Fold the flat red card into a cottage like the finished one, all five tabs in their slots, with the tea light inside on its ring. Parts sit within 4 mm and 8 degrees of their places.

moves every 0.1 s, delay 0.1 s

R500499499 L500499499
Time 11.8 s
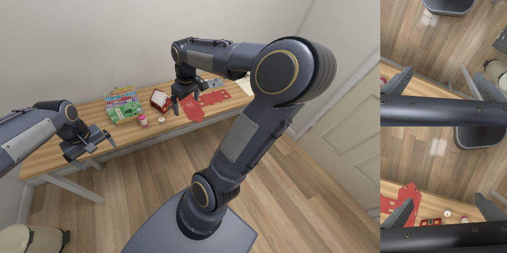C553 R499617366500600500432500427110e542536304 L418632316500600500432500427110e427542244 E453552

B502498497
B506492488
B511483475
B516473463
B521466452
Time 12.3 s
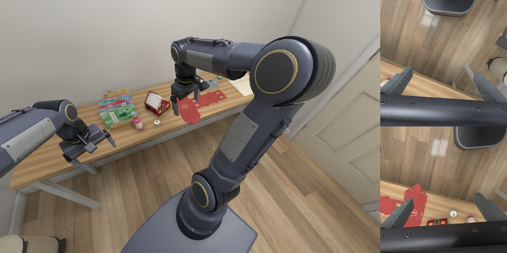C552 R499616367500600500432500427110e541536305 L418632316500600500432500427110e427542242 E453552

B525460443
B529454434
B531448428
R502500500 B532446425
B532445423
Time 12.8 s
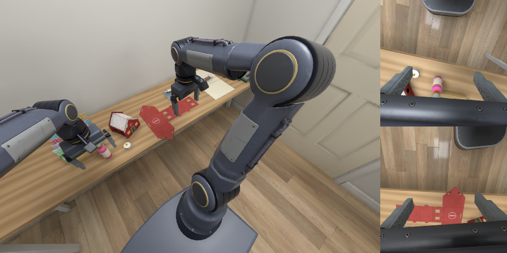C553 R499617366500600500432500427110e540536302 L418632316500600500432500427110e427542239 E453552

B532445423
B531446425
L501500499 B529451430
B527455436
B525460443
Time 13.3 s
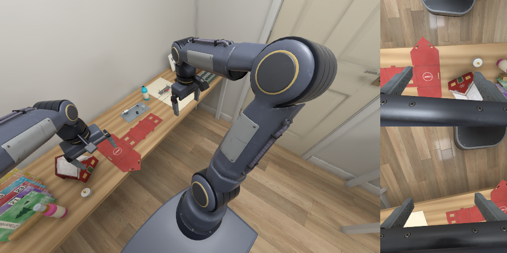C553 R499617366500600499432499427110e542536303 L418632315500600499432500427110e427542243 E453552

B520468455
B516475464
B510484477
B505493489
hold
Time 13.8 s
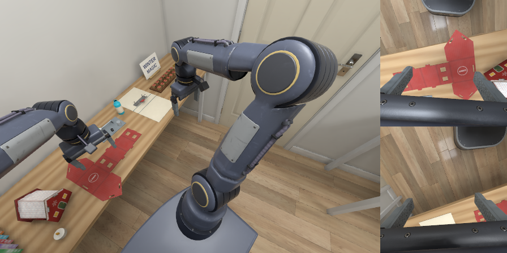C553 R498617366500600499432500427110e541536303 L418632315500600500432500427110e426542242 E453552

hold
hold
hold
hold
hold
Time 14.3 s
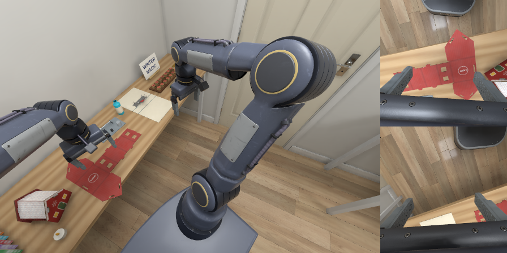C553 R499617366500600500432500427110e542536304 L418632316500600500432500427110e427542244 E453552

hold
R500500498 L500501499
R500506499e500507501 L500506499e500507500
R500514499e500515501 L500514498e500515500
R500521498e499520501 L500521498e500521501
R500525498e499520501 L500525499e499522502
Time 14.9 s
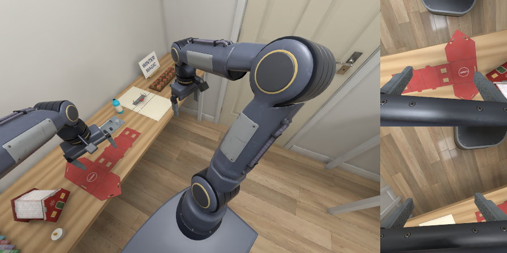C553 R498617366500600500432500427110e542536305 L418632316500600500432500427110e427543244 E453552

R500523499e499520501 L500523499e499521502
R500520499e499521501 L500521498e500521501
R501519499e500521500 L500519499e500521500
R501519498e500521500 L501518499e500521500
R500513498e501520499 L500513499e500519498
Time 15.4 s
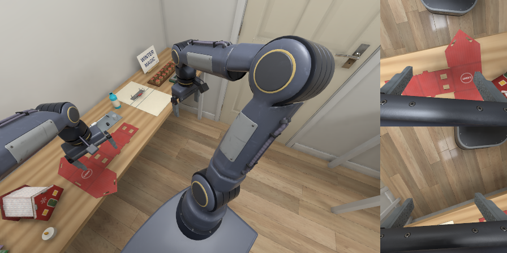C553 R499618366500600500432500427110e541535305 L418633316500600500432500427110e427542245 E453552

R500505498e501513499 L500506498e501512498
hold
hold
L500500499
R500500499
E502500
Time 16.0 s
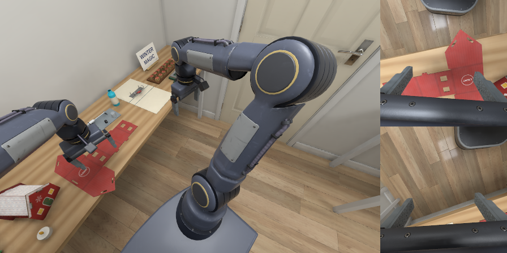C553 R499616366500600500432500427110e542536304 L418631316500600500432500427110e427542244 E453552

E517500
E546501
E580501
E609502
E625502
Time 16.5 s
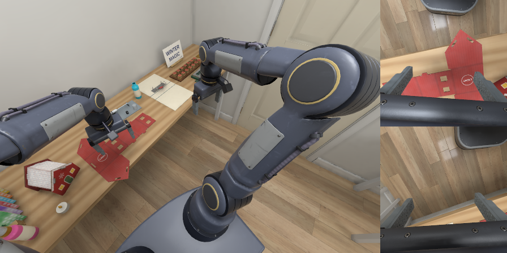C553 R527616364500600500418500443110e556536294 L438632332500600500418500443110e431542260 E465552

E626502
E609502
E578501
hold
hold
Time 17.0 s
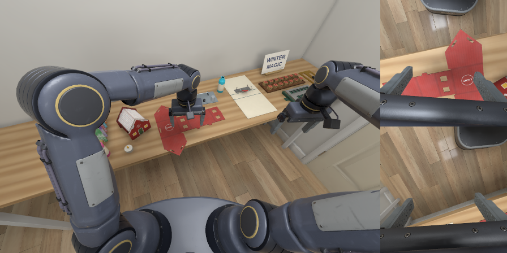C553 R595616330500600500400500497110e581536256 L502631352500600500400500497110e457542295 E499553

hold
hold
hold
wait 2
R486503519500509500500 L474502497500504500460
R472506538500518500500 L450504494500507500460
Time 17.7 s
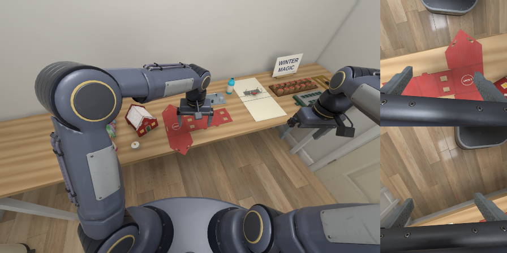C553 R598616326500600500400500501110e582536253 L507631352500600500400500501110e460542297 E501553

R465507546500522500500 L439505494500508500460
R467507545500522500500 L440505493500509500461
R468508544500522500500 L441505493500509500500
R468508544501522500500 L441506493500508500500
R468507545501522500500 L442509493500508500500
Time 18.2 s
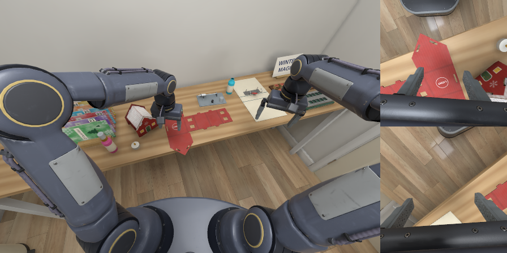C553 R582620349500600499408500538110e583539275 L477634349500600500401500516070e442539289 E501553

R468508544501522500500 L444512493500509500500
R469512542501522500500 L447518494500509501500
R471516541501522500500 L449524494500509501500
R474522538501521500500 L452530494500509500500
R476529534500520500500 L457531494500508500500
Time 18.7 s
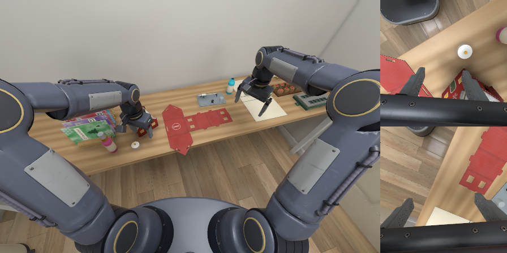C553 R565627373500600500431500572110e576547298 L448643345500600500405500532066e431539283 E501553

R477536532500520500500 L473521496500505500500
R479540529501520500500 L491507498
R481543527501520500500
R483541525501518500500e485531530
R489525516501511500500e492521519
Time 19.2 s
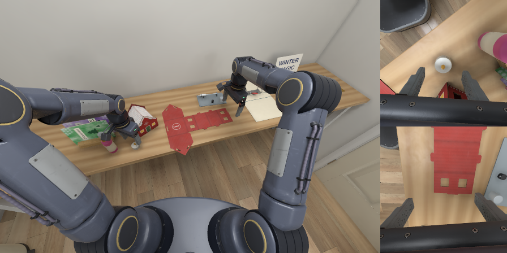C553 R553646390500600499462501593110e565561318 L436652344501600500408501540066e428541286 E501553

R497508504
hold
hold
hold
hold
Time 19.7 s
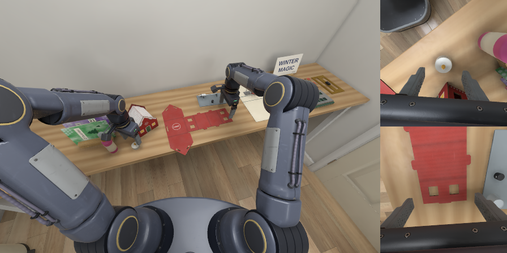C553 R550653394500600500472500596110e563566322 L436652344501600500408501539066e428541286 E501553

hold
R501498499 L501498499
hold
L500499499
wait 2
L500515499
L500529499
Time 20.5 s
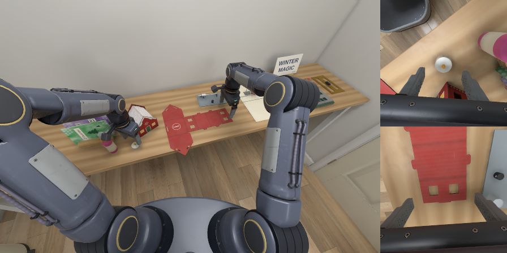C553 R550653394500600500471500596110e564566322 L436652344501600500408501539066e428541286 E501553

L500531499500500501500
L500523498
R500499498 L500513498
L500504499
hold
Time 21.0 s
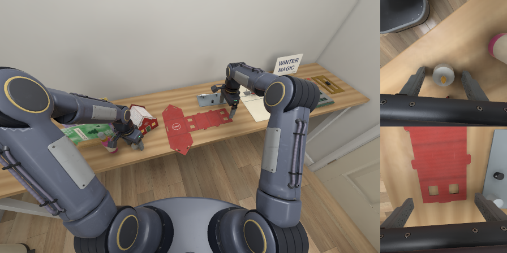C553 R550653394500600500471500596110e564566322 L436665343500600500408500539066e429545295 E501553

L501499499501500500469
hold
L500499499
hold
hold
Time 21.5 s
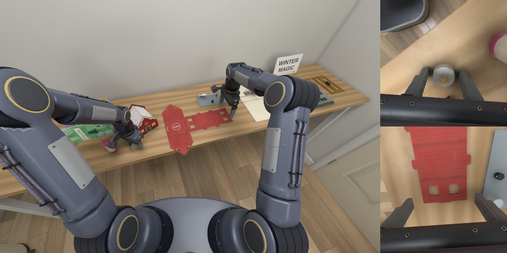C553 R550653394500600500471500596110e564566322 L436665343500600501408499539055e429545295 E501553

hold
hold
hold
L506488498
L513477497500501500500
L520475497500504500500
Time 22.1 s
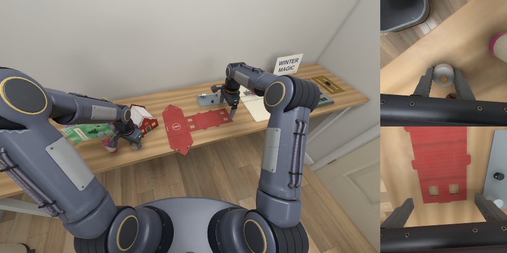C553 R550653394500600500471500596110e564566322 L438662343500600501408500540037e429544293 E501553

L526480498500507500500
L535486500500512500500
L541492502500517500500
L544496507499520500500
L541498512500522500500
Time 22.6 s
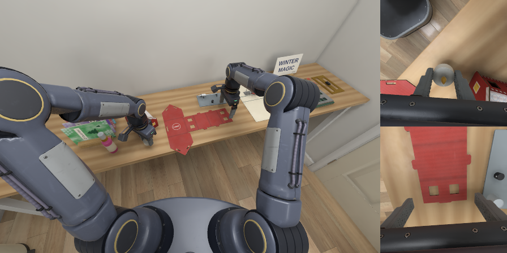C553 R550653394500600500471500596110e563566322 L455654344500600500419499558037e433541290 E501553

L538499521500523500500
L534500529500524499500
L529501534500524499500
L527501537500524500500
L524503536500521500500
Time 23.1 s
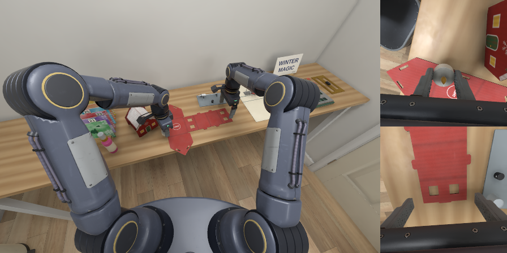C553 R550653394500600500471500596110e563566322 L472654356500600500448500585037e440547303 E501553

L522507533501517500500
L518512528501510500500
L514513521
L508509512
hold
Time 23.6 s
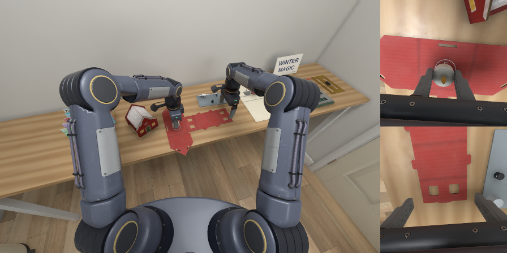C553 R550653394500600500471500596110e563566322 L484659373499600500471500596037e447558317 E501553

hold
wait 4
L499499499
hold
L499499499500501500500
hold
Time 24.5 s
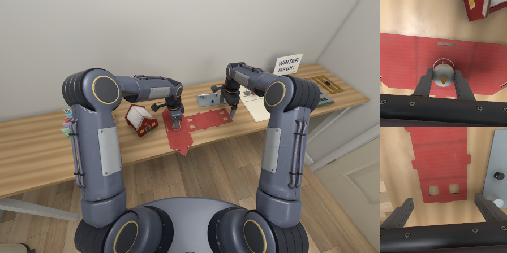C553 R550653394500600500471500596110e563566322 L483660374500600500471500596037e448559318 E501553

hold
L500506499
L499511500
L499511500
L500507500500500499521
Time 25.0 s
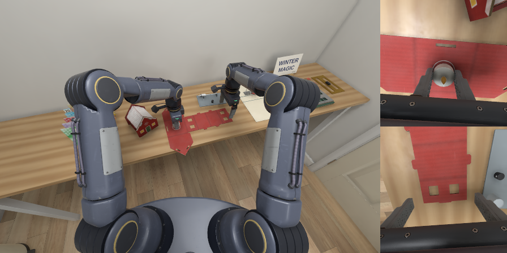C553 R550653394500600500471500596110e563566322 L483663374500600500472500596037e448560319 E501553

L500503499
hold
hold
hold
hold
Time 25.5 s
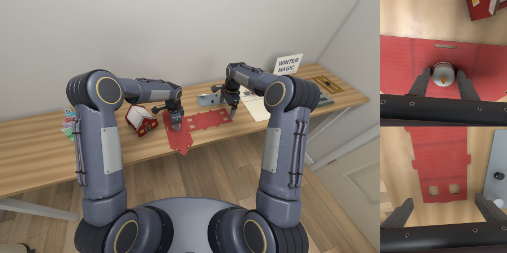C553 R550653394500600500471500596110e563566322 L483664374500600500472500596055e448561320 E501553

hold
hold
R499513499 L500482499
R499526499 L499467501500500500490
R500521498 L497467511501500499500
L493479524501500497500
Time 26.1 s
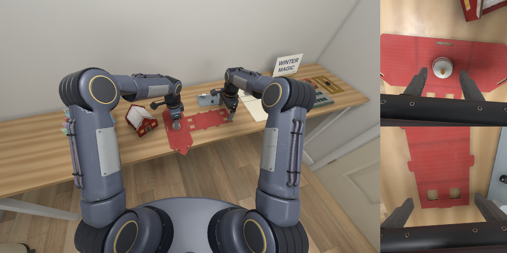C553 R550660394500600500471500596110e563568323 L483656375501600500472500596058e447558317 E501553

L489491538502500494500
L487500546502500492500
L487507546503500489500
L488512539505500487500
L491516531506499484500
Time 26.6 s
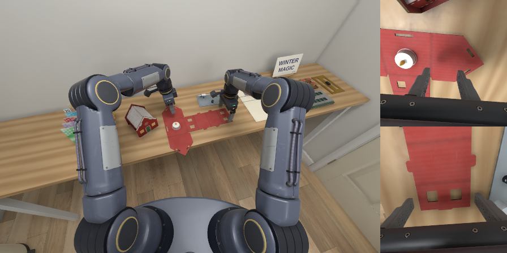C553 R550661394500600500471500596110e563568324 L477654396515599504472501596048e442568324 E501553

L493517524505499483500
L496512514504500489500
hold
hold
hold
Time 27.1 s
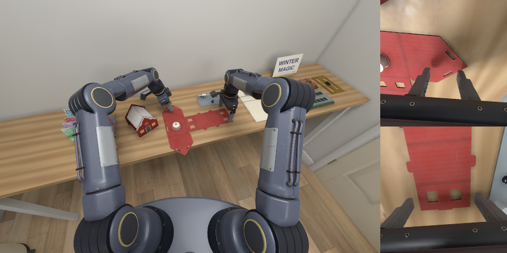C553 R550660394500600500471500596110e563568323 L475660405533594510472500596048e434578328 E501553

hold
hold
hold
L501499498
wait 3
R500507500 L500507499
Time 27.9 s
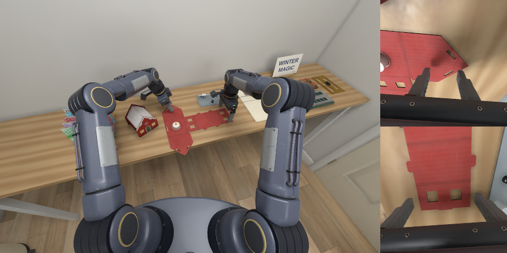C553 R550660394500600500471500596110e563568324 L475660405533594510471500596048e434578328 E501553

R500513500 L499514499
R501513500500499500500 L499516499
R501509499 L500512499
R500505499 L500507499
R500503499500500500490
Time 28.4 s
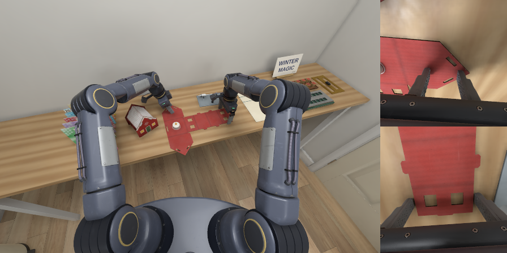C553 R550666394500600500471500596110e563571326 L475665405533594510471499596048e433580330 E501553

R500501500
hold
hold
hold
hold
R500499500500500499500
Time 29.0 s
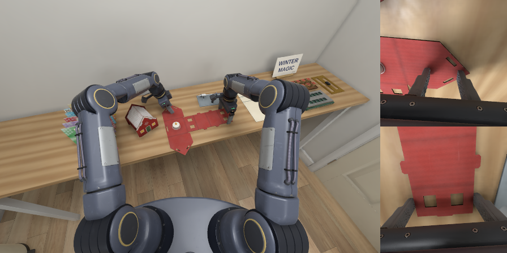C553 R550666395500600500471500596105e563571326 L475665406533594510471500596048e434580330 E501553

R499490500502500495494
R498477499503500490500
R495461498505500483500
R491451497507500477500
R484445495508500474500
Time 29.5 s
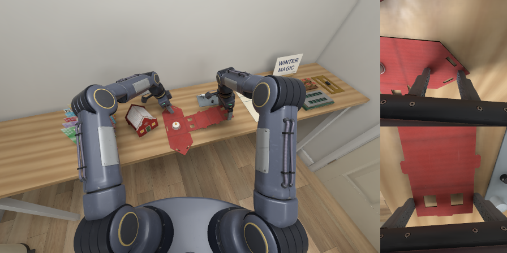C553 R550658394515599504471501596105e556565323 L475665406533594510472500596048e433580330 E501553

R478444493509500473500
R472447491509500472500
R468451491509500472500e451499483
R466457490508499475500
R466464490508499478500
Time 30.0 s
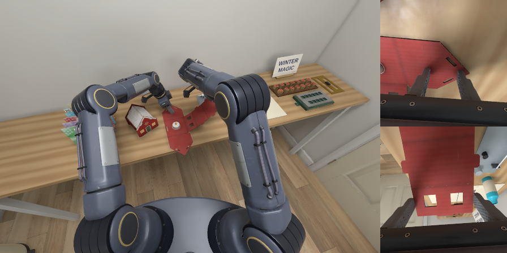C553 R536628390566573519472501596105e529558312 L475665406533594510472500596048e434580330 E501553

R471473491506499482500
R480484494504499488500
R503502501500499502500
R524520507496499516500
R538537511493499527500
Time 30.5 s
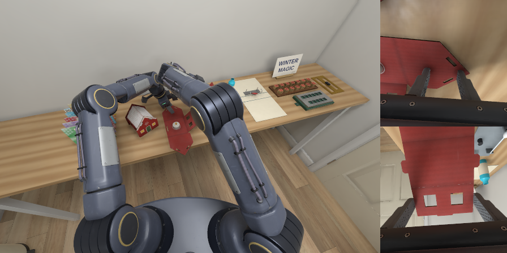C553 R529620388577560523471500596105e516561308 L475665406533594510471500596048e434580330 E501553

R539546511491500531500
R531544509492500527500
R522538506494501522510
R511522503496501513500
R503508500
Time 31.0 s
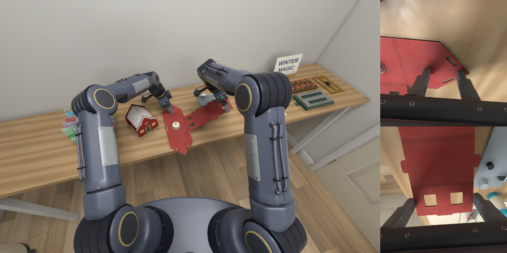C553 R546642393540591512471500596105e541558316 L475665406533594510472500596048e433580330 E501553

hold
R501497498501499501500
R503489493505492513500
R504480487509485525500
R506476482513484529500
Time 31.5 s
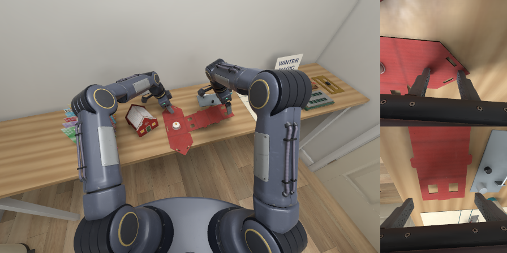C553 R546640391525595518464492593110e548555314 L475665405533594510471500596048e434580330 E501553

R505480482515486527500
R505485483517490524500
R505488483518494522500
R505492484519498519500
R505496486520501516500
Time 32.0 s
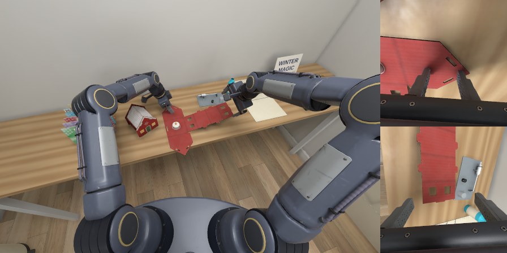C553 R549631382477585547460447575110e578543291 L475665406533594510472500596048e433580330 E501553

R505499487519504512500
R505502490517506507500
R505505492517508503500
R503507495516509501500
R501509497515510497500
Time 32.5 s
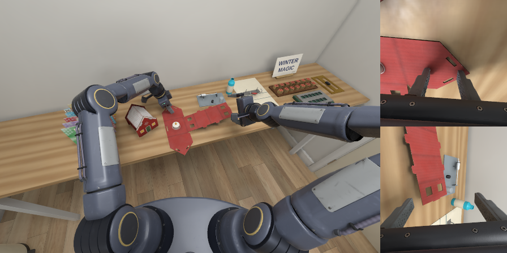C553 R551633377472560575477420555110e593545280 L475665406533594510472500596048e433581330 E501553

R499511501513510492500
R497513505510510487500
R497515508508510484500
R498510505505507488500
R500503501502503495500
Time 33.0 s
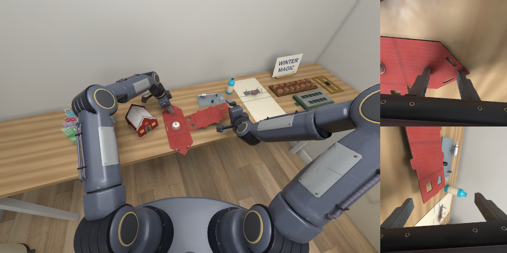C553 R550640379496547588469415543110e588549294 L475665406533594510471500596048e434580330 E501553

hold
hold
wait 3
R499500500
hold
hold
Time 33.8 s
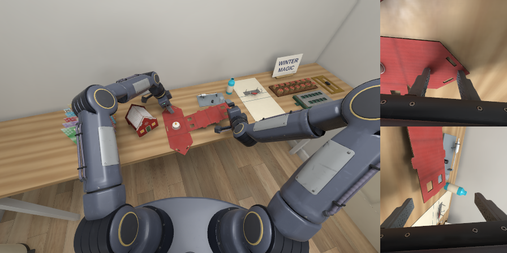C553 R550640379498546589468415543110e586550296 L475665406533594510471500596048e433580330 E501553

hold
R496508508
R491516517501501500500
R488514524
R487505526501500500500
R486494519507497497500
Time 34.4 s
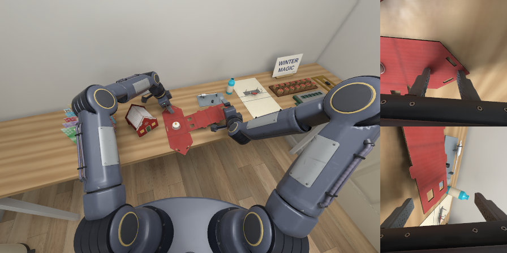C553 R547645385499545589468415542110e584555305 L475665406533594510471500596048e433580330 E501553

R485487507515494494500
R483482497521491491500
R482478491526490489500
R480476487528489489500
R479476486527489489500
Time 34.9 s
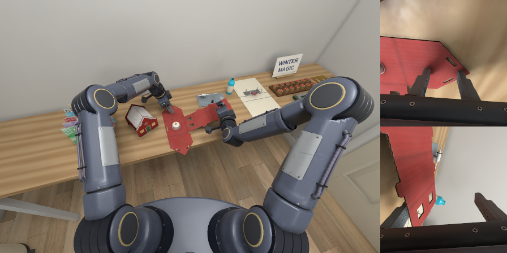C553 R539638389491518598454412512110e582562313 L475665406533594510471500596048e433580330 E501553

R477481487523491486500
R474488489519494481460
R469497492512499476460
R468504495505504474460
R478505497502504482500
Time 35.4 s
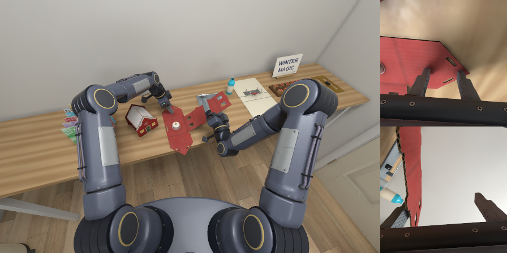C553 R525630383477486596430433474110e574569322 L475665406533594510471500596048e433580330 E501553

R493502499500502494460
R500500500499501500460
R500499500500500501460
R500499499500499500460
R500500499500500500460
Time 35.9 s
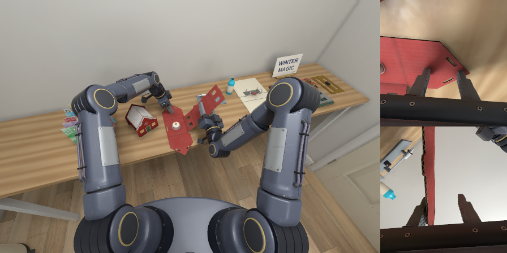C553 R520631383479488597420445476043e567569324 L475665406533594510471500596048e434580330 E501553

R500500499500500500471
hold
hold
hold
hold
R494495498502500493500
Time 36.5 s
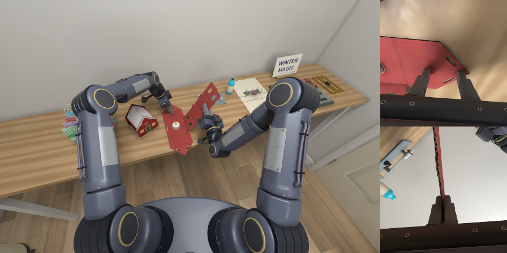C553 R520632382479488597419446476003e567569324 L475665406533594510471500596048e434580330 E501553

R487491496504500485500
R480488494506500478500
R477488493508500474500
R475490492508500473500
R474491492509500472500
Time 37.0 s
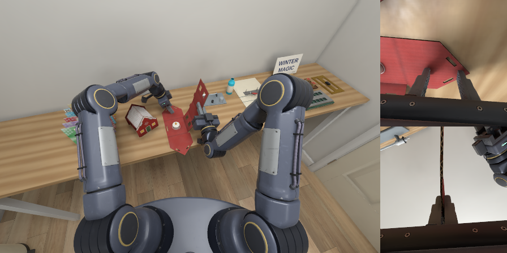C553 R511627380475486596406479472002e559564321 L475665406533594510472500596048e434580330 E501553

R474494492509500471500
R474496492508500471500
R476499493508500471500
R479501493508500472500
R479503493508500471500
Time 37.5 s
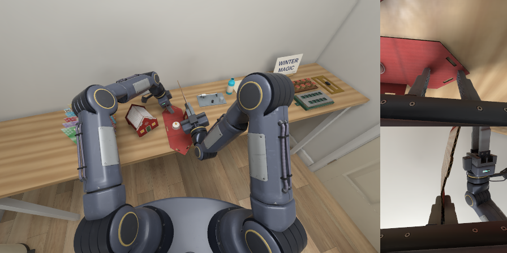C553 R498625376468487594410534474002e544559317 L475665406533594510472500596048e434580330 E501553

R480505494508500471500
R483507495508500472500
R486508495508500472500
R488509496508500471500
R489510496508500472500
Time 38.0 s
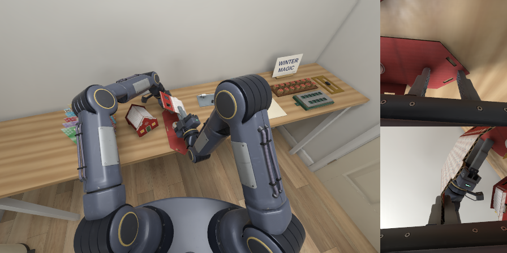C553 R488628373461491592441579483002e530558312 L475665406533594510472500596048e434580330 E501553

R490510496508500472500
R491511497508500471500
R493511498508500472500
R495511498509500472500
R497511498509500471500
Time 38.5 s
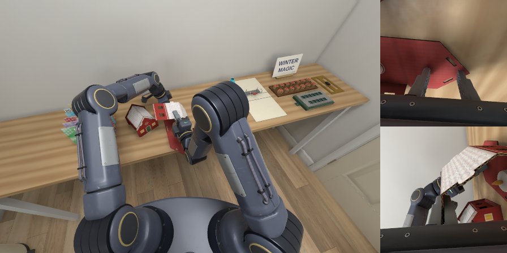C553 R483634372458499591489599497002e517558305 L475665406533594510472500596048e434581330 E501553

R498511499508500472500
R499511500508500471500
R500510500509500472500
R502509500509500472500
R503509501508500472500
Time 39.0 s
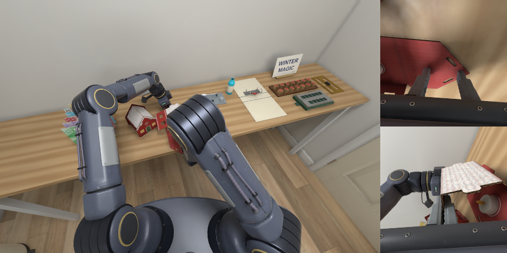C553 R482640371459506591542590513002e505561298 L475665406533594510472500596048e434581330 E501553

R503508501508500472500
R504507501509500473500
R504505501507500478500
R503503501505500484500
R502501500503500492500
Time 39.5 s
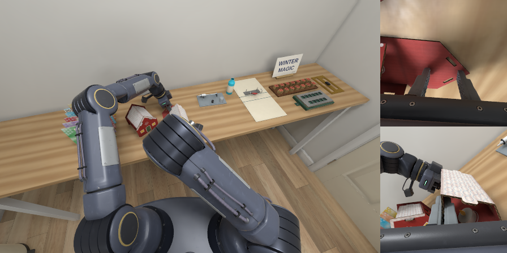C553 R484644372464512592577559523002e495565289 L475665406533594510472500596048e434581330 E501553

R501500500502500497500
hold
hold
R500501500501500498500
R499502500502500496500
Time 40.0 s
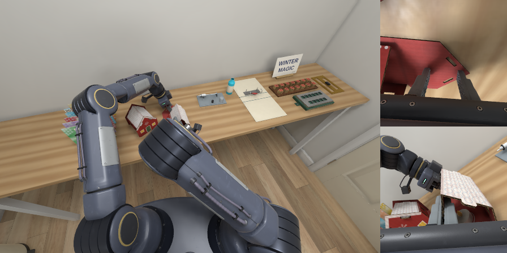C553 R484645372464512593581554524002e493566287 L475665406533594510472500596048e434581330 E501553

R498502499502500496500
R498501499502500496500
R497501499502500496500
R497501499
R495501499500499503500
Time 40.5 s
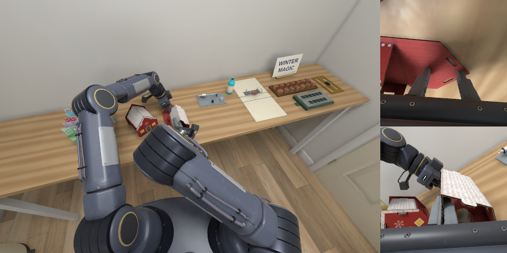C553 R483646372466512593584548525003e491568285 L475665406533594510472500596048e434581330 E501553

R492500498498498507500
R490500497497497510500
R487500496497496511500 L500507498499499500500
R486500496497496511500
R485501495497495511500
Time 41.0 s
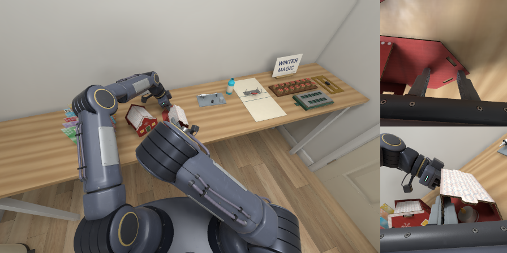C553 R481645371465511593578559522003e491567286 L474665406533594510472500596048e433581331 E501553

R484502495497495511500
R484503495497495510500
R488503496
hold
hold
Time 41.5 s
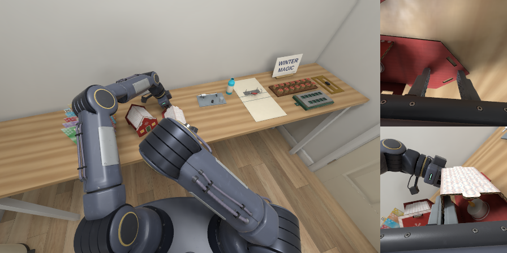C553 R477645370463510592569569520003e493566288 L475665406533594510472500596048e433581331 E501553

hold
R493502497500495502500
R492502497499495503500
hold
R493502497500496502500
hold
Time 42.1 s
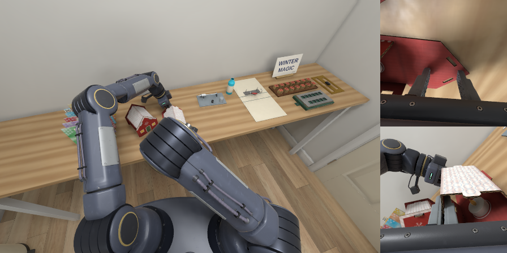C553 R477645370463510592568571520003e493566288 L475665406533594510472500596048e433581331 E501553

hold
R498500499500498500514 L501503498
R500500499500499500500 L501499498
R501499499
R502499497 L500495498501500500500
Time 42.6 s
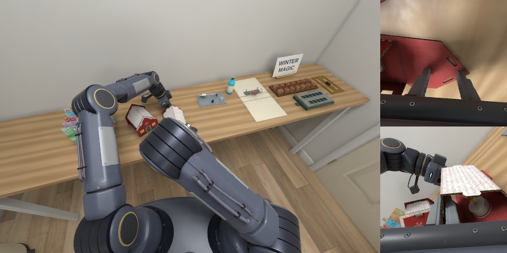C553 R477645369463511592568571519006e493566287 L475664405533594510472500596048e434580330 E501553

R506497486500500500500 L500478497503506502500
R510496473 L500459496505513504500
R513495467 L501453492506519506500
R515497467498499502483e504491492 L502456490507524508540
R517500475487499511500e526477506 L503464487509530511540
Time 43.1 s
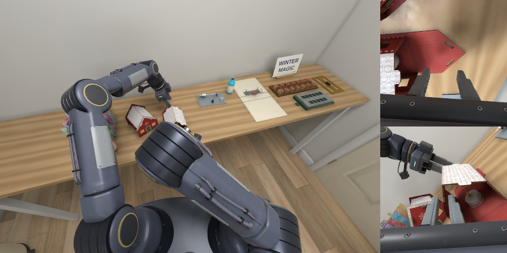C553 R481644358463511592568571519017e493563282 L475648403529595510493491599048e434573326 E501553

R521502481474498521500 L505469485510535513540
R523502483467498525500 L507477480508538513540
R522502482466497526500 L507486477505539513540
R521501481466497526500 L507494474502539512540
R521502481466498525500 L508499472500538512533
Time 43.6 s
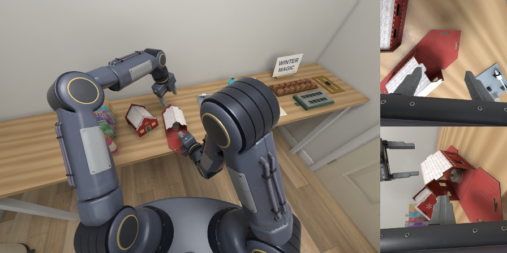C553 R491644349452535580539591484000e521546290 L477636395515598510553484583077e436563319 E501553

R519507482467502523500 L508505471498534510500
R517512483466507521500 L507509471497529507500
R514517484465511520500 L507513471497525505500
R513521484465514518500 L507515473497521504500
R513523483464515517500 L505510483498513502500
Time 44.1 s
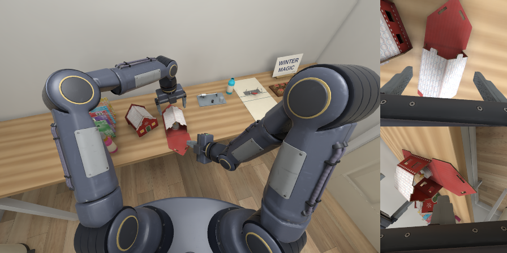C553 R501651339437556554493565424000e555542296 L481640378501600502594498533110e436559316 E501553

R512521484465515517500 L502503494
R512521484465515517500
R511520484466514516500
R507512490479509510500 L500499499
hold
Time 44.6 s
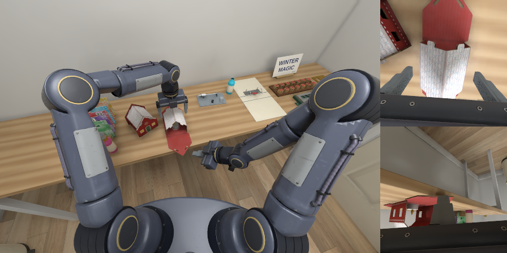C553 R507662331431564533459503409000e576551304 L482642375500600500597500526110e436559316 E501553

R499500498499501500500
hold
R500500499500500500500
hold
R500499499
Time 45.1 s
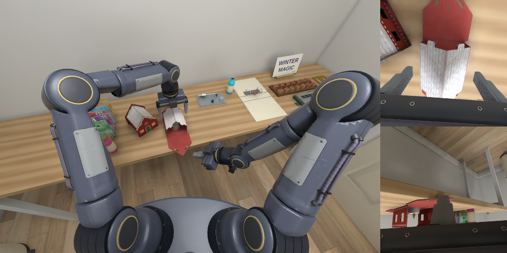C553 R507662331431564533458500409000e578552305 L482642375500600500596499526110e436559316 E501553

L500501499500501500500
L503511500500503501500
L506520501500505501500
L505521501500504500500
L501516500
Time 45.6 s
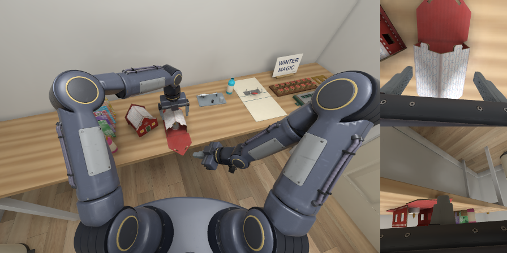C553 R507662330431564533458500409000e578552305 L484648376500600500598500522110e437561318 E501553

L499515499
L500519499
L502522499
L500515500
L500506499
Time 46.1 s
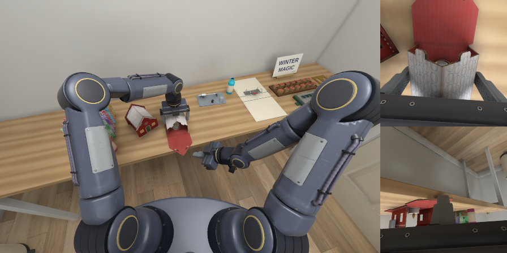C553 R507662331431564532458500409000e578552305 L484656376499600500598501521110e438565321 E501553

hold
hold
L500499499500500500488
hold
hold
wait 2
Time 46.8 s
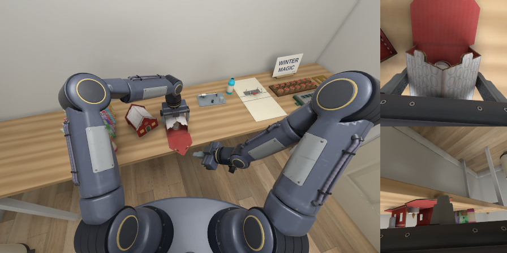C553 R507662330431564533458500409000e578552305 L484658376500600500598500521103e438565322 E501553

hold
L499498499
L499491499500500500496
L499482499
L497474498500497500500
L495471497500495500500
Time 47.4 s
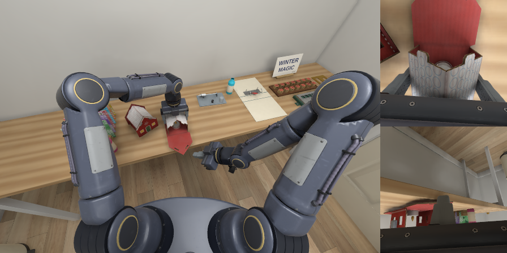C553 R507662330431564533458500409000e578552305 L483655376500600500598500521101e437564321 E501553

L496481497500496500500
hold
hold
hold
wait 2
R487500506
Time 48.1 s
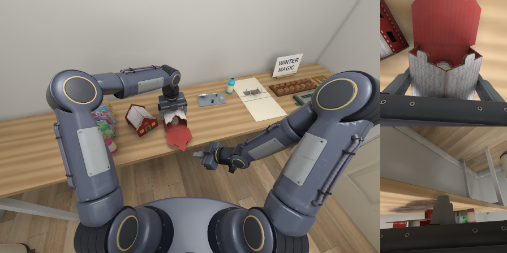C553 R507662330431564533458500409000e578552305 L482647375500600500596500526101e436561318 E501553

R473500513
R466500515
R470500513 L500501499
R481500508 L500510499
L500519499
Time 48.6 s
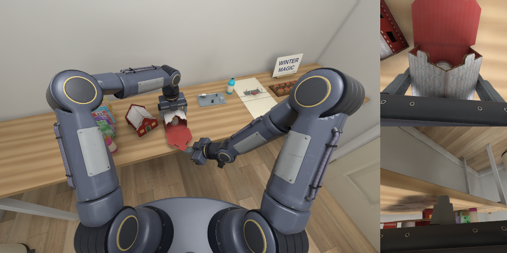C553 R495662336431564532458500409000e568554310 L482647375500600500596500526101e437561318 E501553

L500523499
R500497500 L500521499
R499492502501500503500 L500515499
R499485504502500505500 L500510499
R498479509504500508500
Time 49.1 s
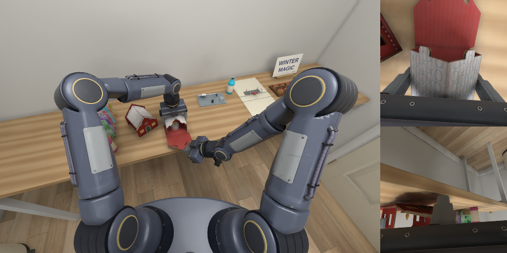C553 R493661338430563533458500409000e568554310 L482657375500600499596500526101e437564321 E501553

R496476514505499510500
R494477518505500511500e516505500
R494479521505500511500e511507504 L500503499
R493483522505500510500e509510508
R493487522505500509500e507513510
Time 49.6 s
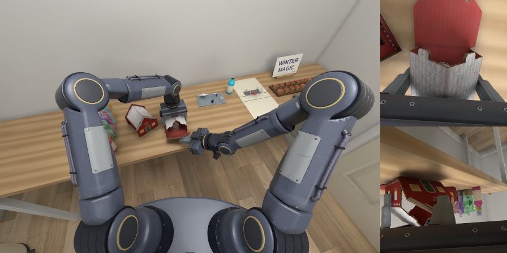C553 R491650346420547537458500409000e577556310 L482658376499600500596500527101e437565321 E501553

R494491521504500509500
R495494517503500507500
R496496514502501504500
R497498511502501502500
R497499509
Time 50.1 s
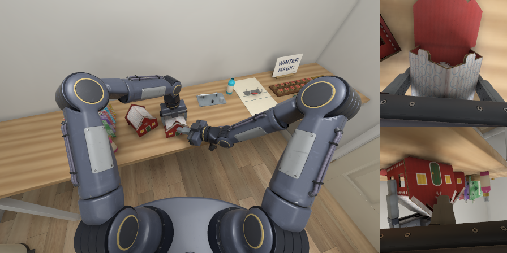C553 R488646356414534539459500409000e579562315 L482658375499600500596501527101e437565321 E501553

R497499508
R498499508
R498499507
R499499506
R499500505
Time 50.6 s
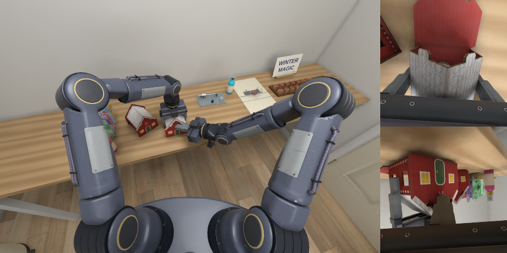C553 R486646360414532539459500409000e579564316 L482658376499600501596500527101e437565321 E501553

hold
hold
R510501491
R520503478499501499500 L501501496
R524508468497501495500 L500491497
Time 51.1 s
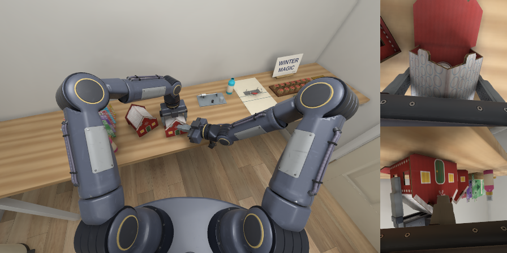C553 R489646357414533539458500409000e580563315 L482658375499600500596501526101e437565321 E501553

R523514464496500491500 L501479499500499500500
R523521462494500487500 L506471500500493500500
R524527461493500485500 L513471501500486500500
R524529460492500483500 L520481501500478500500
R522526463492500484500 L526493502500471500500
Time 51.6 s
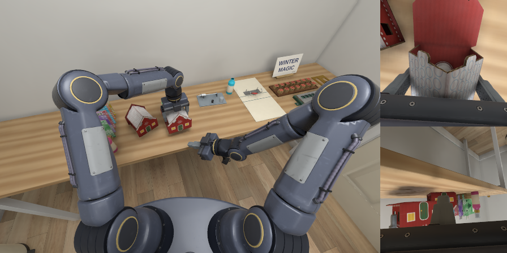C553 R501655340421550536458500409000e582556307 L485648376500600500593500536101e439561319 E501553

R513515478495500490500 L529499502500466500500
R505506492 L531500502501462500500
L529500501501460500500
L527499501501459500500
R499499499 L521499500500460500500
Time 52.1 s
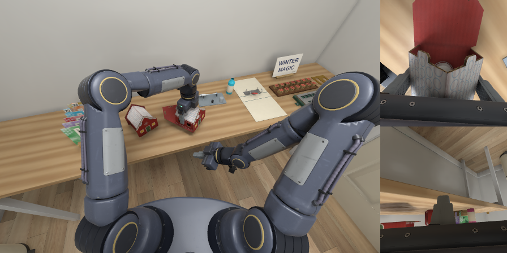C553 R507662330430564532458500409000e579553305 L501647377500600500546500589101e452561320 E501553

L517499499500460500500
L511499499500460500500
L507499498500460500500
L501500497501460500500
L496499496501459500500
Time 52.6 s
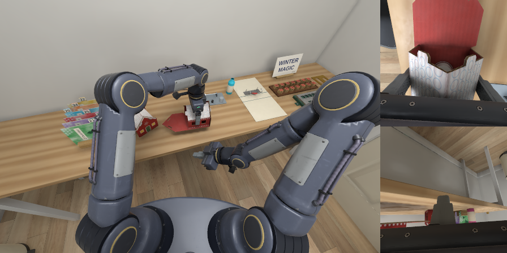C553 R507662330430564532458500409000e579553305 L508647377500600500473500596101e462561319 E501553

L490499496500459500500
L485499496500460500500
L479499495500460500500
L476499494500459500500
L473499494500460500500
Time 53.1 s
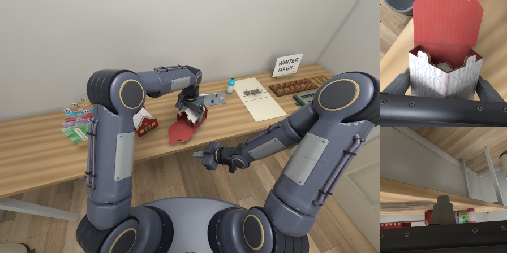C553 R507662330430564532458500409000e579553305 L501647375500600500414500551101e463556315 E501553

L470499495500461500500
L469499495500463500500
L471499495500467500500
L478499496500475500500
L484499498500482500500
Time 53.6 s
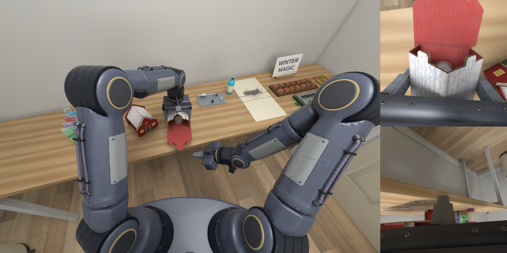C553 R507662330430564532458500409000e580553305 L486647373500600500401500486101e459551310 E501553

L491499498500491500500
hold
hold
L500500499500500501500
hold
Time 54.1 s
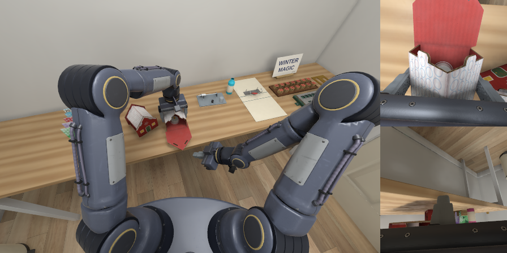C553 R507662330430564532458500409000e580553305 L483647372500600500403500474101e458550308 E501553

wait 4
L499499500
hold
hold
hold
R486500506
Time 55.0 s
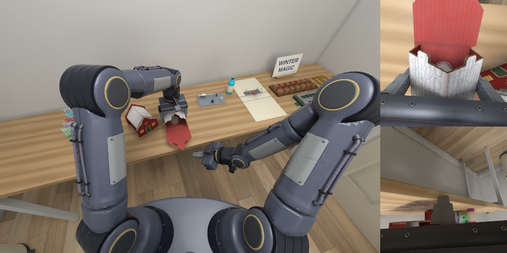C553 R507662330430564532458500409000e580553305 L482647373499600500403499474101e458550308 E501553

R473501513
R466501515
R470500514 L499501499
R482499508 L500510498
R493499502 L500520498
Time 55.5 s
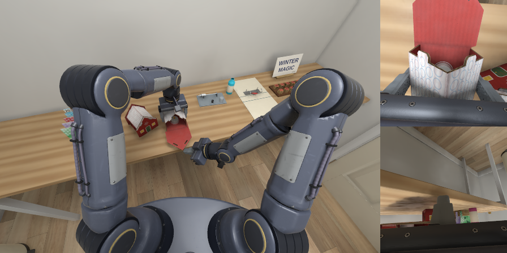C553 R495663336430564532458500409000e569554311 L483647373499600500403499474101e458550308 E501553

L500523499
R500498500 L500520499
R500492502501499502500 L500514500
R499485504503500505500 L500510499
R497480508504500508500 L500505499501500500500
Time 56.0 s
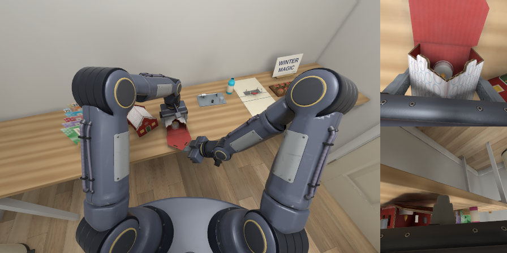C553 R493661338430563532458500409000e569554311 L483657373500600499403500474101e460554312 E501553

R495477513505500510500
R495477518505500510500e515505499
R494479521505500511500e512507503
R493482523505500511500e510511508
R493487523505500510500e508514511
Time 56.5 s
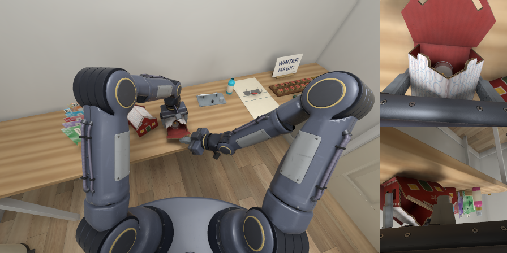C553 R491650346420547537459500409000e577556310 L483658373500600501404500474101e460554313 E501553

R493491520504500508500e505514511
R495495517503501506500e503513510
R496497514502501504500
R497498511501500502500
R497499509
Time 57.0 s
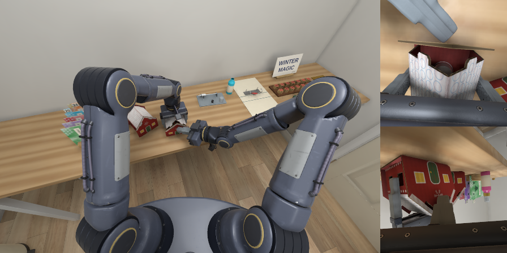C553 R487646356414533539458500409000e580563315 L483658373500600501403500474101e460554313 E501553

R497500508
R498500507
R498499505
R499500504
hold
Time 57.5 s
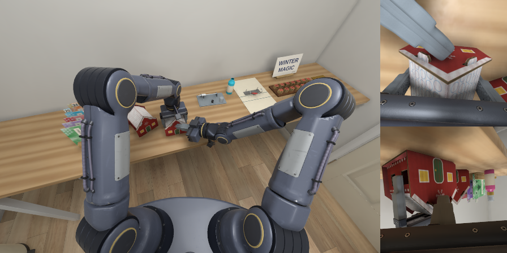C553 R486646360414533539459500409000e580564316 L482658373500600501403500474101e460554313 E501553

hold
R508493498
R516486494
R520482491 L500500497
R520481489
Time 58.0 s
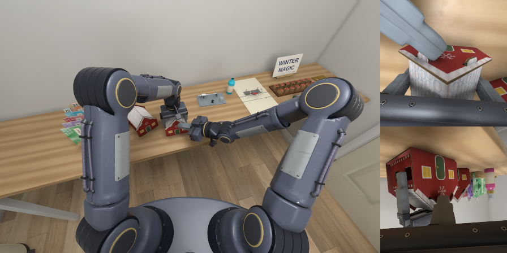C553 R489643359414533539459500409000e582562313 L483658373500600500404500474101e460554313 E501553

R520482489 L499499499
R518484490 L499498499499500500510
R510490494
R503496497
L500499500
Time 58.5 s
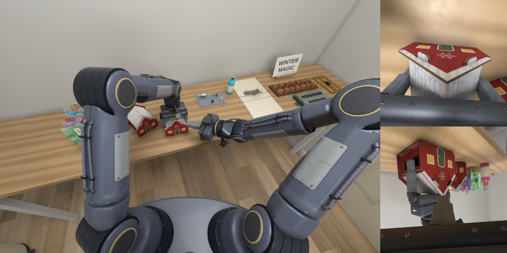C553 R499635355414533539458500409000e588555302 L482658372500600500403500474107e460554313 E501553

R499500499500500500540 L500497500
R499499499500500500540 L500488499
R500499499501500500540 L500477499
R500499499501500500540 L500466499
R500500499500500500540 L500458499
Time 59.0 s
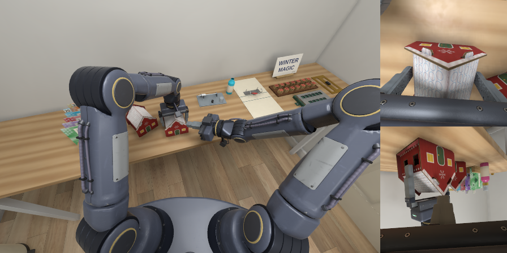C553 R499635355414533539459500409003e588554301 L482653372500600500403500474110e459552311 E501553

R499500499500500500540 L499454499
R499499499500500500528 L499451499
R499499499 L500451499
L500454499
L500473499
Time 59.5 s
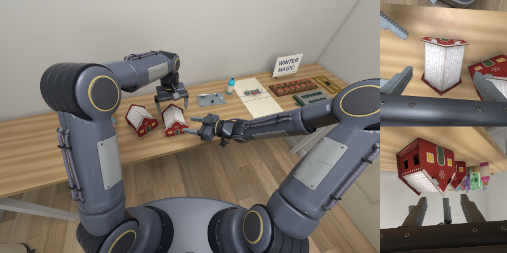C553 R499635355414533539459500409060e588555301 L482631372500600500403500474110e456546303 E501553

L500490499
hold
hold
hold
hold
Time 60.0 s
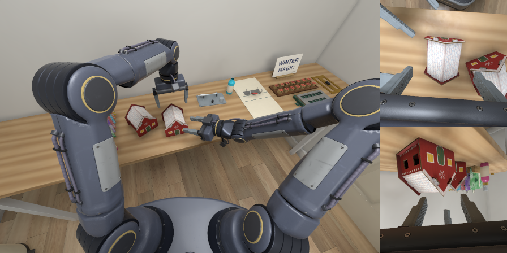C553 R499635355414533539459500409060e588555302 L483622373500600500403500474110e455545301 E501553

hold
hold
hold
hold
hold
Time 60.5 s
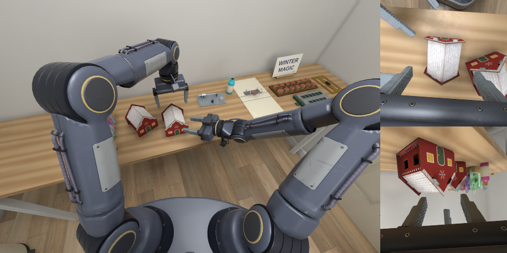C553 R499635355414533539459500409060e588555302 L483622373500600500403500474110e455545301 E501553

done
